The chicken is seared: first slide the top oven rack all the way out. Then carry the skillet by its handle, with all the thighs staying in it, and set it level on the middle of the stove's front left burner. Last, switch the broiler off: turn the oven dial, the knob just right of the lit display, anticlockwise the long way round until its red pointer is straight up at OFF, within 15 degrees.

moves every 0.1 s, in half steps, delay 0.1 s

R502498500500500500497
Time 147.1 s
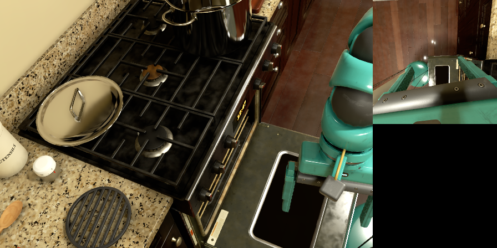C552 R531639306488596473404496527110e570600361

R497506504
R491514507501502504488
R482528513501502506500
R472538520503504509500e509528510
R466544525502506511488e515550492
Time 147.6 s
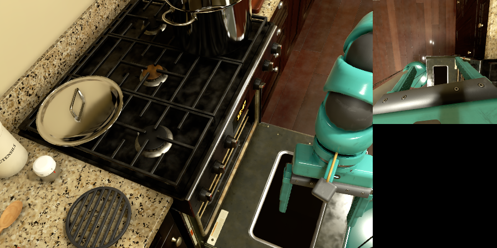C552 R526645309484595474405492529098e571603363

R467546527502506512500e529568472
R473548530502506512500e537570470
R474550534502506512500e534562475
R473554542504506513487e537562474
R473562554508508515500e545570463
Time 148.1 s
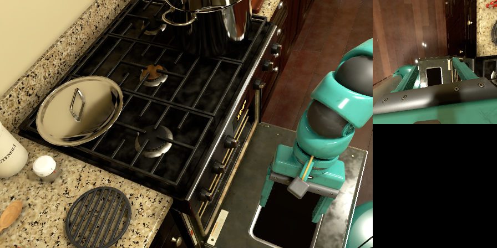C552 R519657317474594476407483533077e577617358

R476570569511510518487e549580459
R485572581513510518500e548586465
R494572588514510516488
R499568593515508517500
R505564594515508517488
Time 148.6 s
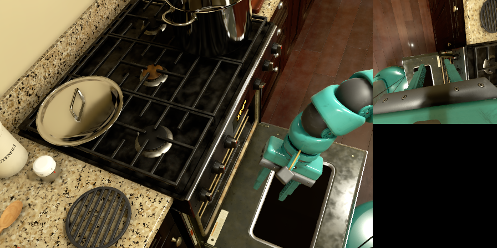C552 R514676337459590487414467538048e589637351

R511562595516508515500
R513560595514510514494
R517558594514508512500
R518554598514508514500
R519550596514508514500
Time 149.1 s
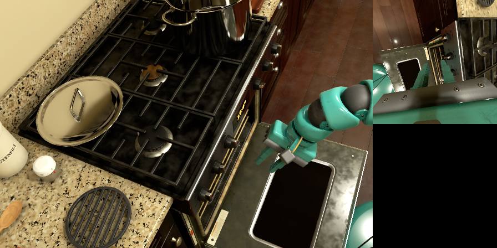C552 R516692363447585501422451539030e600655354

R520548601516510515500
R522548599516508515500
R520546599516508515500
R524546601516508515500
R524544599516508515500
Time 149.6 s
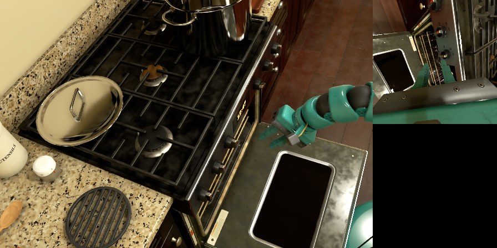C552 R521705390437576516432436537030e612670363

R526548598516506515500
R525548595518506515500
R527550594518506515500
R528548590516506515500
R525542583514506512500
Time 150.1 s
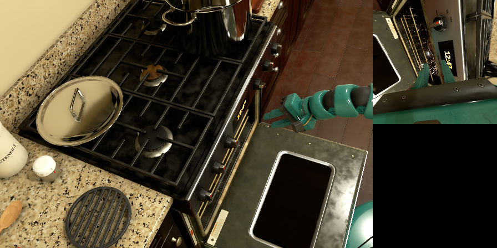C552 R529720419429562532445422529030e626687377

R521532570511504510500
R514522549507504507500e521530534
R508510528505502505500e513518522
R502504511
hold
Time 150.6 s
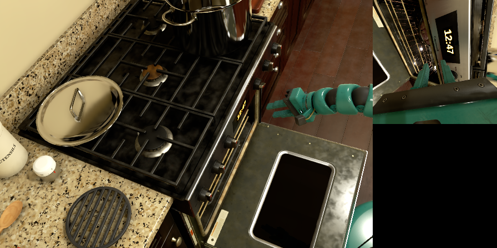C552 R532725431426556537450417525030e630693384

hold
hold
hold
hold
R501498496
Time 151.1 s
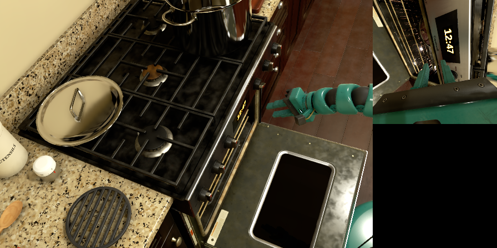C552 R532725431426556537450417525030e630693384

hold
hold
hold
R500504498
R500514498e500514498
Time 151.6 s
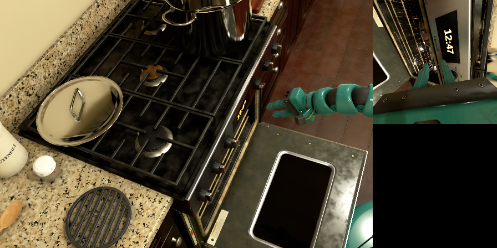C552 R532726431426556537450417525030e630693384

R500526498e500528498
R500536498e500540498
R500544498e502544500
R500554498e502548500
R500552498e502546500
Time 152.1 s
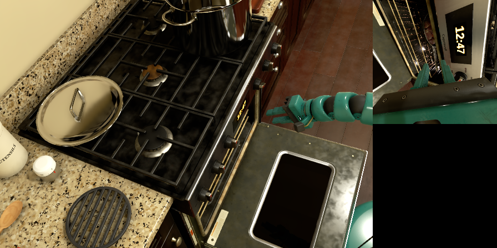C552 R532735431426556537450417525030e630701384

R500544498e502544500
R500540498e500542500
R500540498e500542498
R500540498e500542498
R500540498e500544500
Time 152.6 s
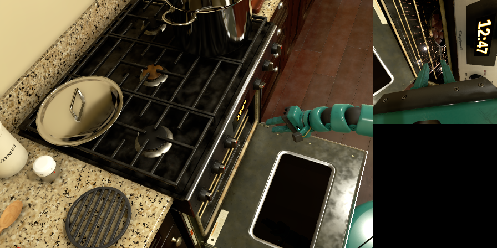C552 R532748431426556537450417525030e630713384

R500544498e502544500
R500542498e502542500
R500538498e500540500
R500538498e500540498
R500540498e500542498
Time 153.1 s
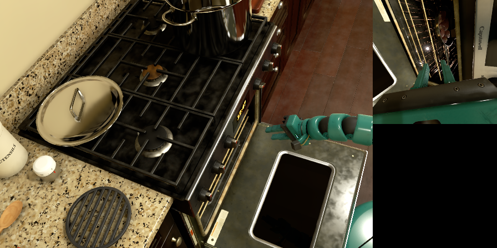C552 R532759431426556537450417525030e630725384

R500542498e500544500
R500538498e500542500
R500528498e500538500
R500516498e500526500
R500506500
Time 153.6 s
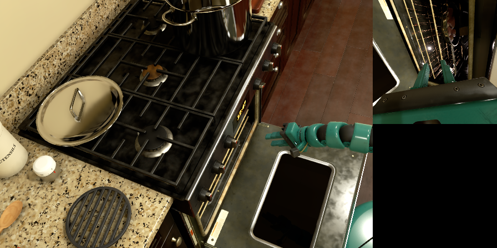C552 R532769430426556537450417525030e630736384

hold
hold
hold
R491506503
R480512511
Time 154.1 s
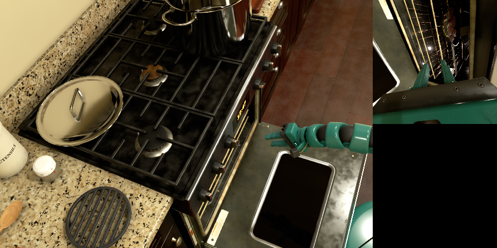C552 R532769431426556537450417525030e630737384

R460520522
R444528533
R435534540
R432540544500500500500
R430540543
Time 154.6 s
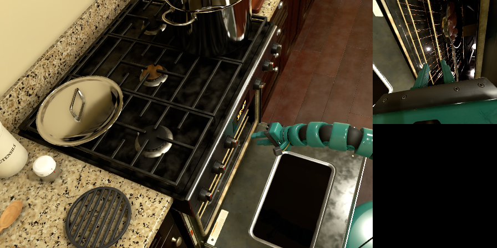C552 R518777439426556538450417525030e619739391

R430538543
R433538540
R437534536
R449532528
R458526523
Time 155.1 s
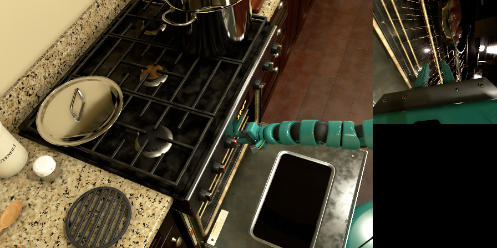C552 R500787450426555538451417525030e600739406

R465526517
R469526513
R472520510
R480514509
R491508505
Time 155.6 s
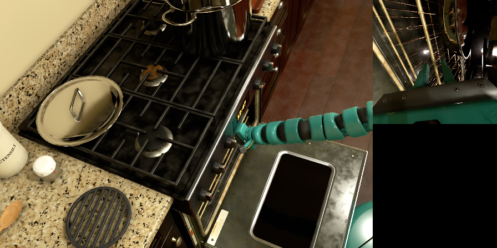C552 R491794455426555538450417525030e590737417

hold
hold
R500498498500500500470
hold
hold
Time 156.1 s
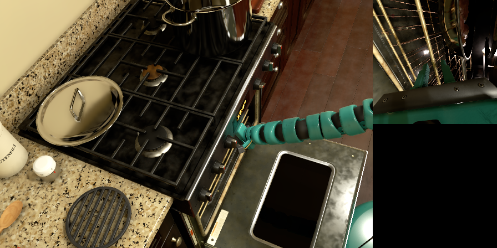C552 R490794455426556538451417525030e588736419

hold
hold
hold
hold
hold
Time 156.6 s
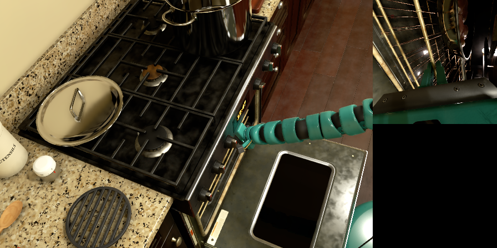C552 R490794455426555538451417525009e587736419

R509502493
R518502489
R531502483
R540502476
R554500470
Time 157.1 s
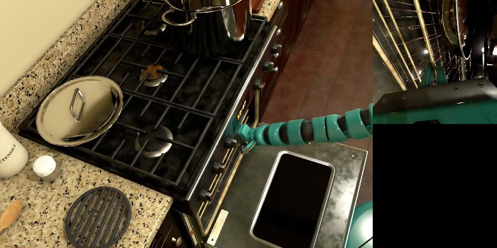C552 R494794453426555538451417525009e592738416

R565500464
R571500463
R571500461
R573500461
R573500461
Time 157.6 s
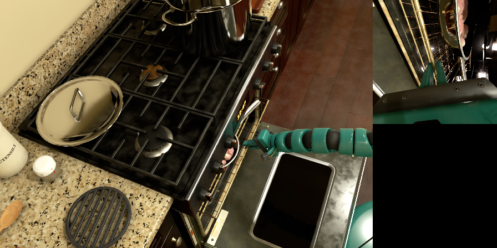C552 R513794443426556538451417525009e610744402

R571500461
R569500463
R562500468e563506474
R549500474
R534500481
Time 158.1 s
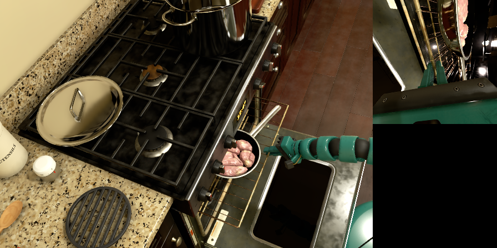C552 R532794434426556538451417525009e629746390

R522500489
R509500495
hold
R502500498
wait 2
R507500497
R511500494
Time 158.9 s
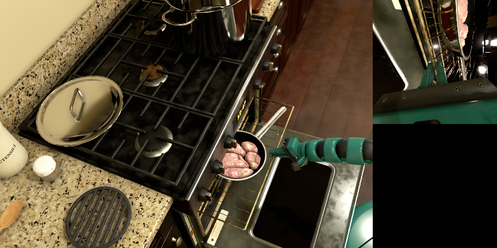C552 R535794432426555538451417525009e634746388

R513500492
R513500492
R513500492
R516500490
R502498498500500500500
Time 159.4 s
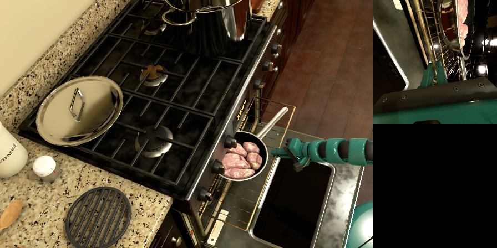C552 R537794431426555538451417525009e635746387

R502500498
hold
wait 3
R502500498500500498521
hold
hold
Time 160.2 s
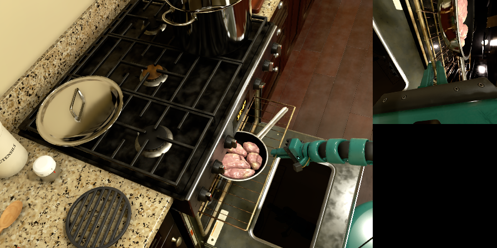C552 R537794431426555538451417525009e635746387

hold
R500500498
hold
hold
R509490493
R520480489498500500500
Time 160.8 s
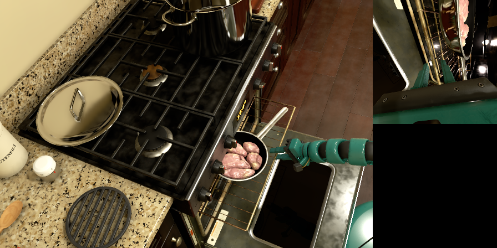C552 R537794431426556538450417525030e635746387

R537464482
R547450483496502499504
R540454501485502493500
R523460518473502490507
R505468529467502489500
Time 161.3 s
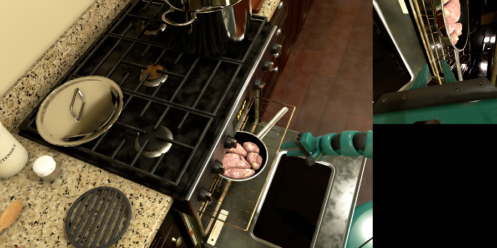C552 R547784429428561533448421533037e645743386

R494480536464504486503
R492486539462504484500
R490486539464502486504
R488482538466502486500
R492484539464502486503e436480569
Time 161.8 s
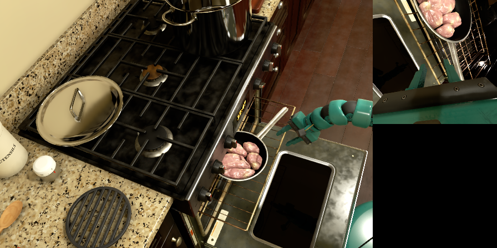C552 R546780439437577511440443557044e634740402

R492482537464502486500e435478572
R492482537464502486503
R492484537464502484500
R492482537464502486504
R492480537464502486500
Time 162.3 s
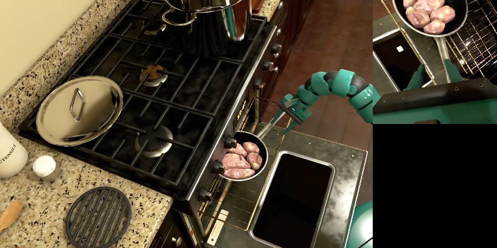C552 R543775450449584482436477573054e614733425

R492480537466500486500
R493482529473500490500
R499488520481500493500
R498490510490500496500
hold
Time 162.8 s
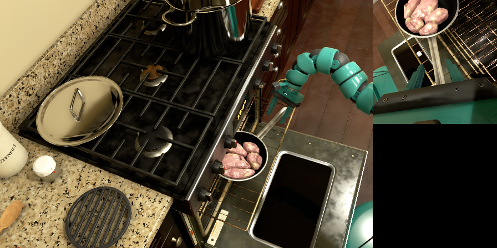C552 R542772458456582463435499576054e606727441

hold
hold
hold
R495506495498500502500
R487516490495502503500
R477528482495502507500
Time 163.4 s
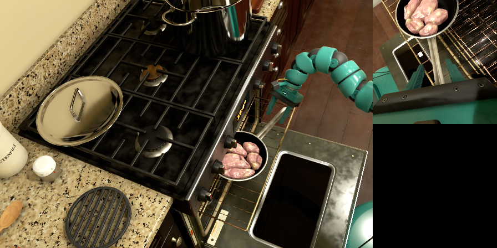C552 R541773457456581462435500576054e606727441

R470534475494500509500
R468532472495500507500
R468526472
R468520472500500502500
R468518470500500502497
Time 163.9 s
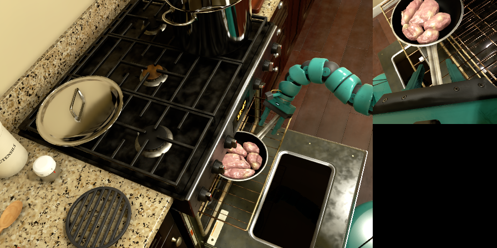C552 R532781450452577459435501576054e604730440

R470516471
R470512475502500502496
R475512478502500500500
R483510481
R489502490
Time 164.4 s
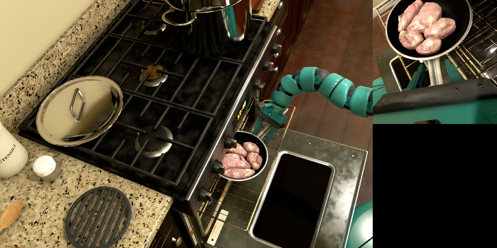C552 R525786444452577458435501576050e600730437

hold
hold
R502500498500500500460
R500500498500500500460
R500498498500500500460
hold
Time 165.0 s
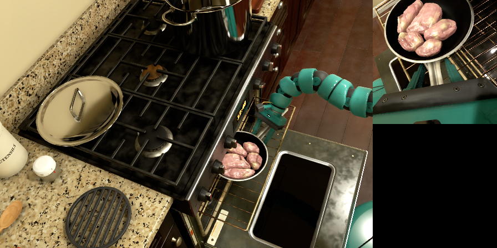C552 R524786443452577458435500576049e599730437

R502498498500500500462
hold
hold
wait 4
R500494500500500502500
R500490500497500504500
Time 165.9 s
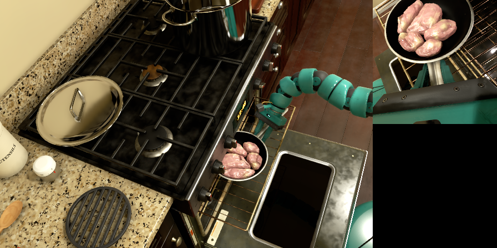C552 R524786443451577458435500576028e599730437

R498486500497500506500
R500486498497500506500
R500488498
R498486498495500505500
R498486498
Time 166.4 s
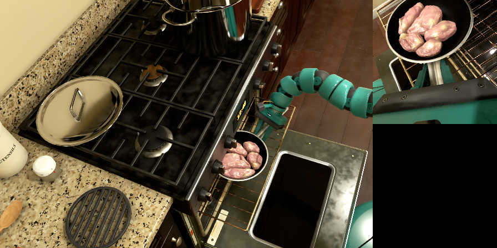C552 R524785443451576458435500576028e600730436

R498486498492500509500
R499486496
R501484496
R505480495492500509500
R510478491
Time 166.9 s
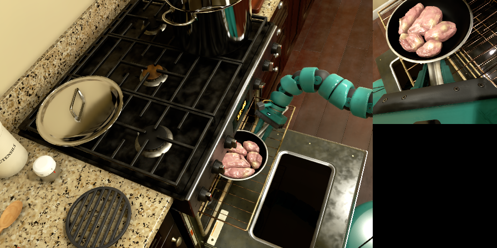C552 R524783443450576458435500576029e600730436

R516474488492500509500
R520464487490500509500
R516466490
R508480491
R503490492
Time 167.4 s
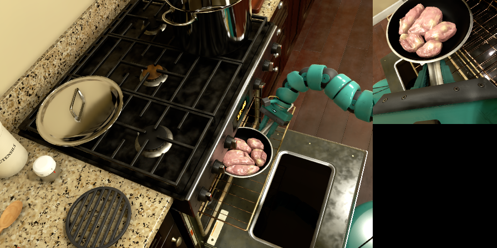C552 R528778441449575457435500576029e602729432

hold
hold
R503490496492500511500
R501490496490500513500
hold
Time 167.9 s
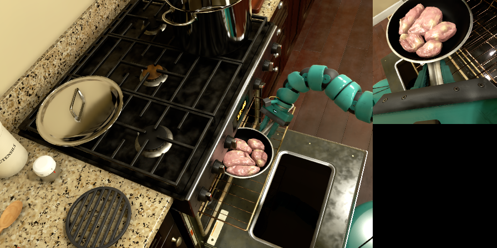C552 R528778441448573456435500576028e603730432

R500490498492500509500
R502490498492500509500
hold
R501490496492500509500
R504488490
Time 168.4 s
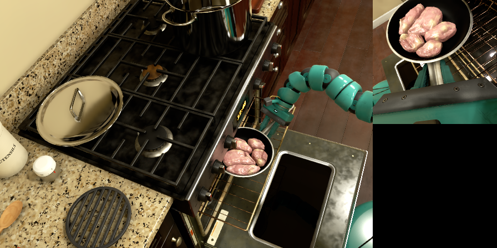C552 R528778441447572455435500576028e603730432

R509484485493498507500
R516478476493496507500
R524474467493494507500
R532468453495492507500
R538462441495490505500
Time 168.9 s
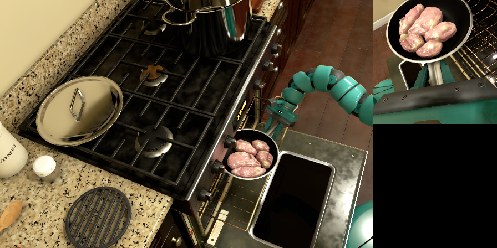C552 R532774436448572453433500574028e605730428

R535462445493492505500
R528462456493494505500e515496472
R525464461493494505500e526508492
R525460460493494507500e545526524
R529442448493492507500e559526550
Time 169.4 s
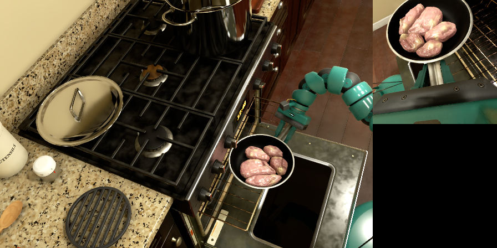C552 R541764422452572449427499568029e613731421

R532420438495488505500e550508563
R527404436493486505500e525486569
R518396442491490505500e501468569
R506388452491492507500e482454570
R498386461491494507500e467444567
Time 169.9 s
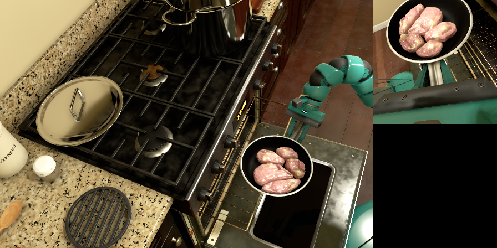C552 R547741408458573446420499560028e618726438

R488384472491496507500e451434563
R484384477491496507500e444426560
R481382479e438418555
R479384478490496509500e441410553
R475386480e441400549
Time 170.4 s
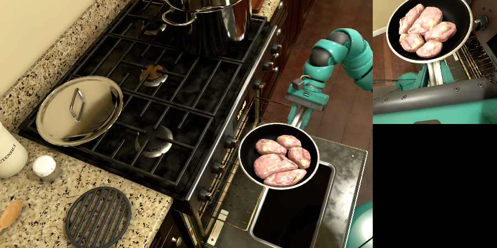C552 R544715402461573444418499557029e606709450

R466390484491500507500e444392543
R451398488493504507500e446388530
R437404492493508507500
R421422501491512507500
R406436507491514507500
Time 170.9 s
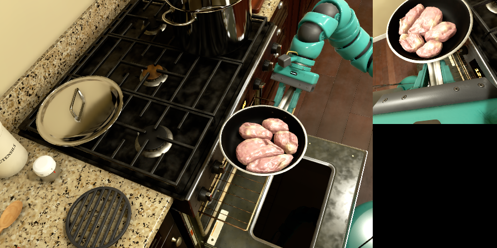C552 R528688400459573445420500560029e587678458

R396456513493518507500
R392470517494520509500e470448461
R391484523495520507500e469456452
R375476530494524509500e448456437
R361468534491532515500e435464428
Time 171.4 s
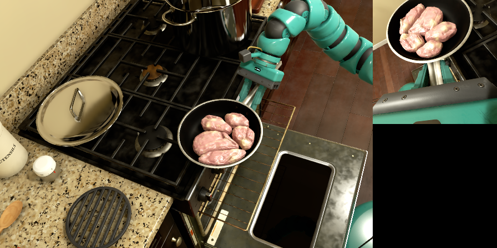C552 R505685403455574451428502569029e578671450

R377496530496528512500e433484436
R394508529497522508500e429486440
R397502524496520510500e431480442
R409508524496518512500e441480452
R428514519496514510500e451484466
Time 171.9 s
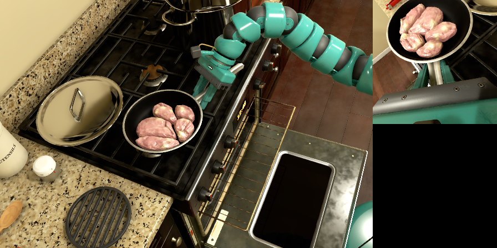C552 R473684411443573462447502584029e561662429

R451524514498510510500
R472526510e480520499
R489524506e491526507
R499514504496500510500e494526511
R502500502
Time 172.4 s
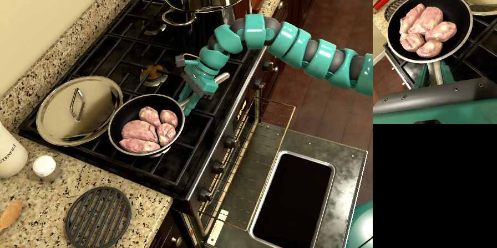C552 R463692413441573466452501587029e553660422

Re496516510
Re493512507
Re493510507
Re493510507
Re493510507
Re493508507
R498488498e491508507
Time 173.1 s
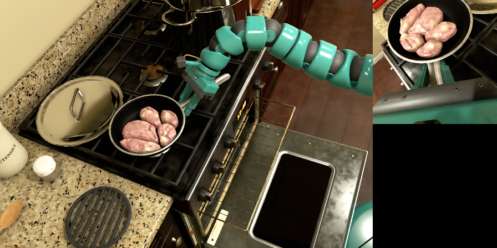C552 R463693414440573467452501588029e554661423

Re493504507
Re495508507
R502490498496500510500
Re497508508
Re494508509
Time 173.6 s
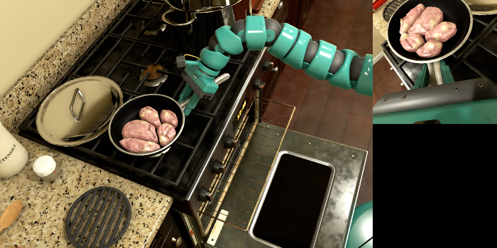C552 R463693414440573467452500588029e554661422

Re492506509
R500494498
R500498498
R500502498
R500502500
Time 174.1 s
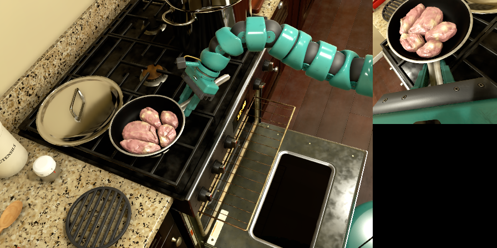C552 R463694414440573467452500588029e554661422

R500500500e494516509
R500502498
R502494498495500507500
hold
hold
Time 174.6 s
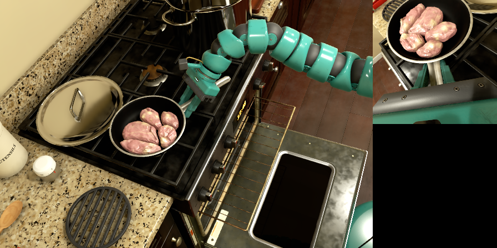C552 R463695414439572467452499588029e555664423

hold
hold
hold
R504492499494500509500
hold
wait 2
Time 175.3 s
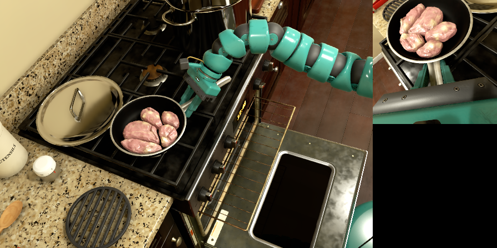C552 R464695414438571467452499588029e556664424

hold
R496500497503500492522
R496500497507500485500
hold
hold
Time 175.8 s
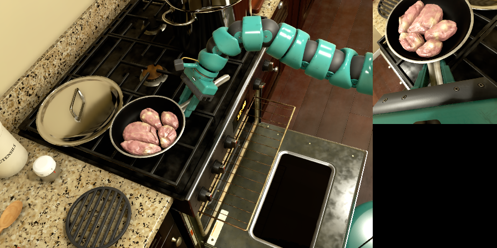C552 R463694414444577469452500588036e552658420

hold
hold
R502498498500500500500
hold
hold
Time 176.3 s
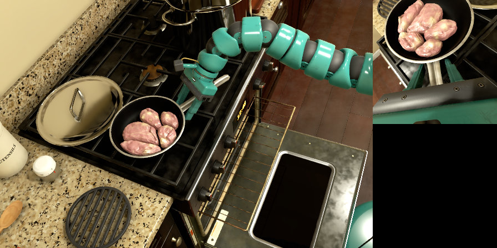C552 R463695414444576469452500588051e552659421

hold
hold
hold
R504500499
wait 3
R503488505504502503500
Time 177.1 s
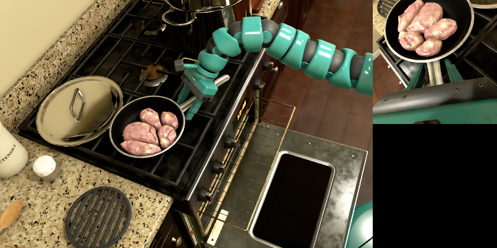C552 R463695414444577469452500588051e552659421

R508474513507504505500
R514454529512506512500
R519440546517508517500
R528438565523512520500
R533440580526514525500
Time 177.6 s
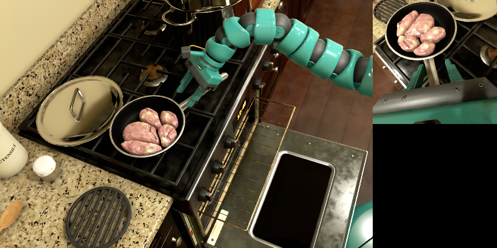C552 R466685422434573481458486589050e557660423

R540456579526514525500e563532561
R542468576526514525500e565540574
R545480568524512524500e564546581
R551490559523510522500e564552581
R558500554521510522495e569552574
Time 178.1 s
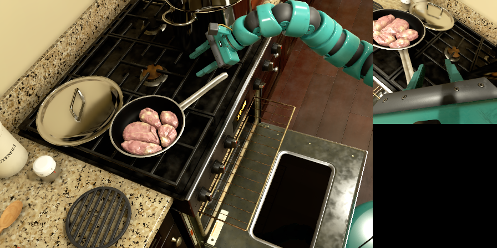C552 R479675444418556509477454586051e577670443

R563506547522510524500
R569514538524510526491
R579526525524508526500
R587534514524508526496e571632500
R586542504520508524500e568648469
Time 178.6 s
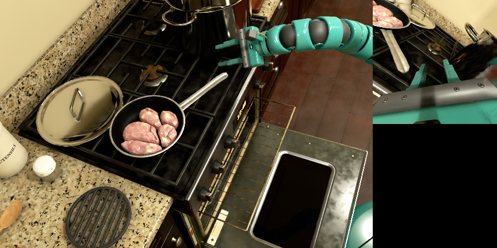C552 R498681452409533526497433574038e600688454

R591544499520510524496e583642449
R588552496519508519500e591626440
R580562495518508515497e591616428
R578574497516508513500e595610416
R573582498518508511500e597604406
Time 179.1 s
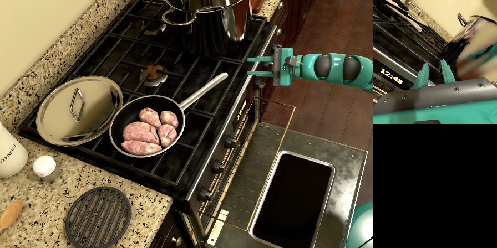C552 R518694451407514535513423563031e618716441

R568588505519508507500e588594395
R563594510517510505500e579578389
R552594515516510503500e566558406
R542586515516508503500e552542432
R528564515512506502500e531528457
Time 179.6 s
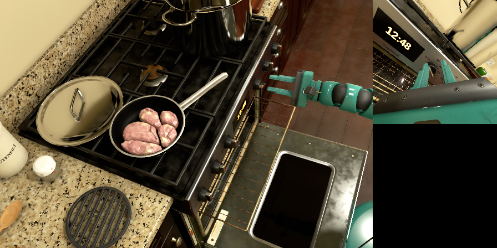C552 R536720454410502544522415548031e643740412

R515540509506504501500e514516474
R506518503e504506488
R502508502e503502496
R500502500
hold
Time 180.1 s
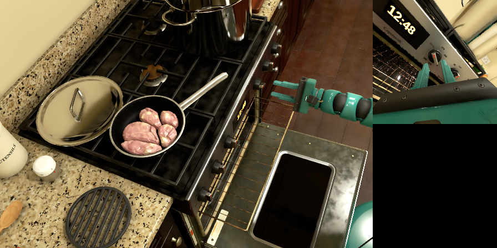C552 R537725456411500546523414545031e645742408

hold
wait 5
R489500502
R481498507
R471496514
R467494515e468498521
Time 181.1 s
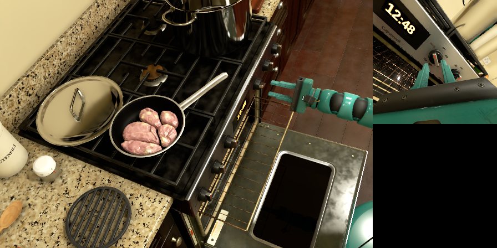C552 R534726457411500546523414545031e641742410

R471494514e472498520
R478498511e479498515
R489500504e489500508
Re497500504
R500498498502500500470
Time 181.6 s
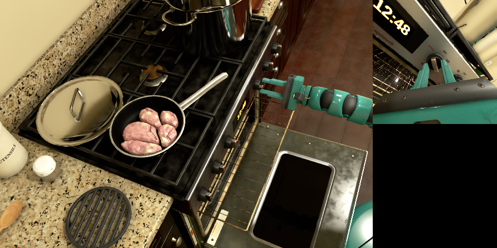C552 R529725460411500546523414545031e636742413

hold
hold
hold
hold
hold
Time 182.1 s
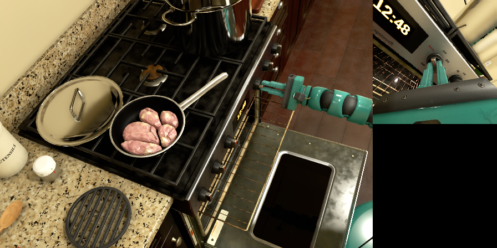C552 R529725460411500546523413544011e636742413

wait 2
R501498496516500490500
R501498496535500482500
R501500496557500471500e512498538
R501500496575500462500
R501500496589500454500e518482574
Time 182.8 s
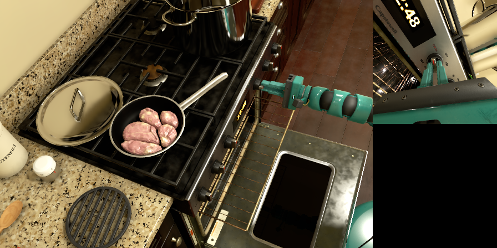C552 R529725460411500546508402516011e637742418

R501502496595500451500
R500500498597498451500e510470573
R500500498597498451500e508478548
R500500498598498449500e504486527
R500500498598498449500e503490517
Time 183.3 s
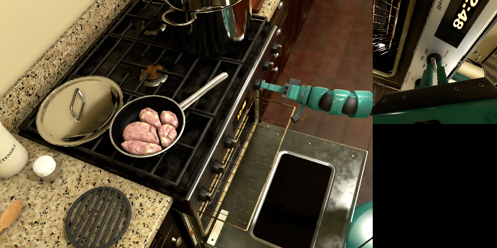C552 R529725460411499546464438430011e640736435

R500500498598498449500e501490516
R500500498600500448500e501490516
R500500498600500448500e502490514
R500502498600500448500e502490514
R500502498600500448500e502488514
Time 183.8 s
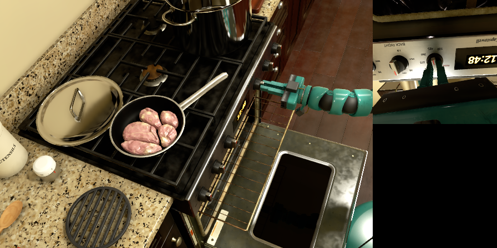C552 R529725460411500546457536417011e640733439

R500502498598500449500e502490512
R500500498598500449500e502490512
R502500500598500447500e500490512
R502500500600500448500e500490510
R502500500600500448500e500490510
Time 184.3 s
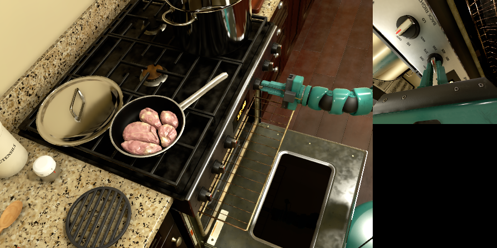C552 R528725460411500545488596476011e640731441

R502500500598500449500e496474526
R502500500595500451500e494464534
R502500500595500451500e494476521
R502500500598500449500e496488510
R502498500591500452500e499496504
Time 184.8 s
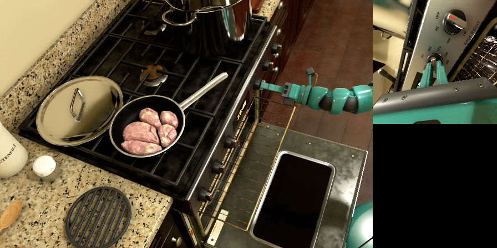C552 R528725460411500545531574560011e639726446

R502498500580500458500e499494504
R502498500564500466500e497492506
R502498500551502474500e498496502
R502498500538502480500e500502498
R502498500527500486500
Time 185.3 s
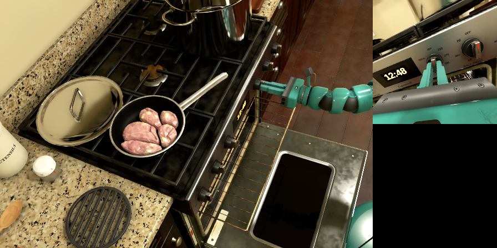C552 R529725460411500546546509589011e639725447

R502498500515500492500
hold
hold
hold
R500498498500500500500
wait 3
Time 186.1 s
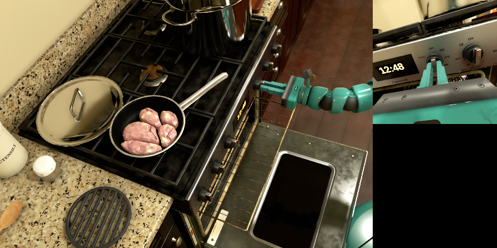C552 R529725460411500546546501589011e639723448

R500498498500500500500
hold
hold
hold
R500498498500500500534
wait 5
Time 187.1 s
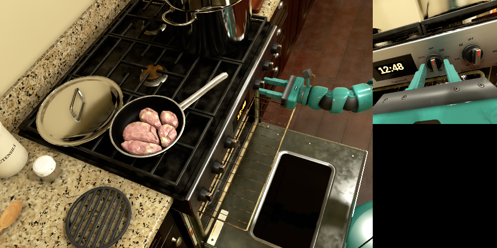C552 R529725460411501546546500589045e639723448

hold
R511500492498500502500e512516488
R525500486e526526478
R542498479498502502500e540518480
R557498471
R565498464
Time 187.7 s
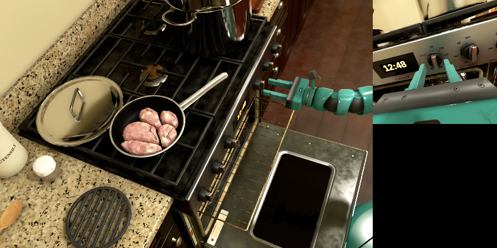C552 R534725458411501546546502589045e644726445

R564496466
R551498474
R532498481
R516500488
hold
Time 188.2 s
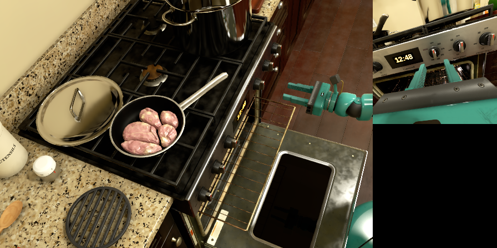C552 R548725450411501546546502589045e656725443

hold
hold
hold
hold
hold
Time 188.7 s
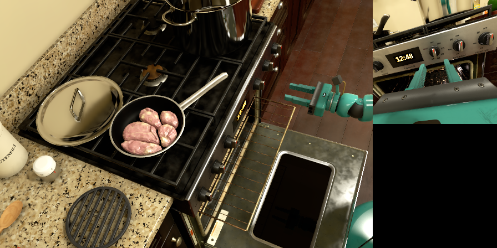C552 R549725450411500546546502589045e657725442

hold
hold
hold
hold
hold
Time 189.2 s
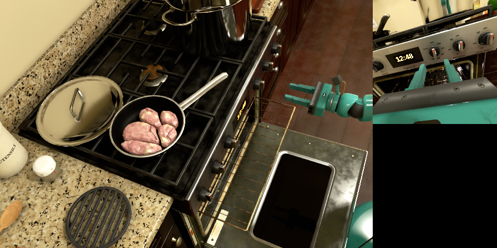C552 R549725450411500546546502589045e657725442

done
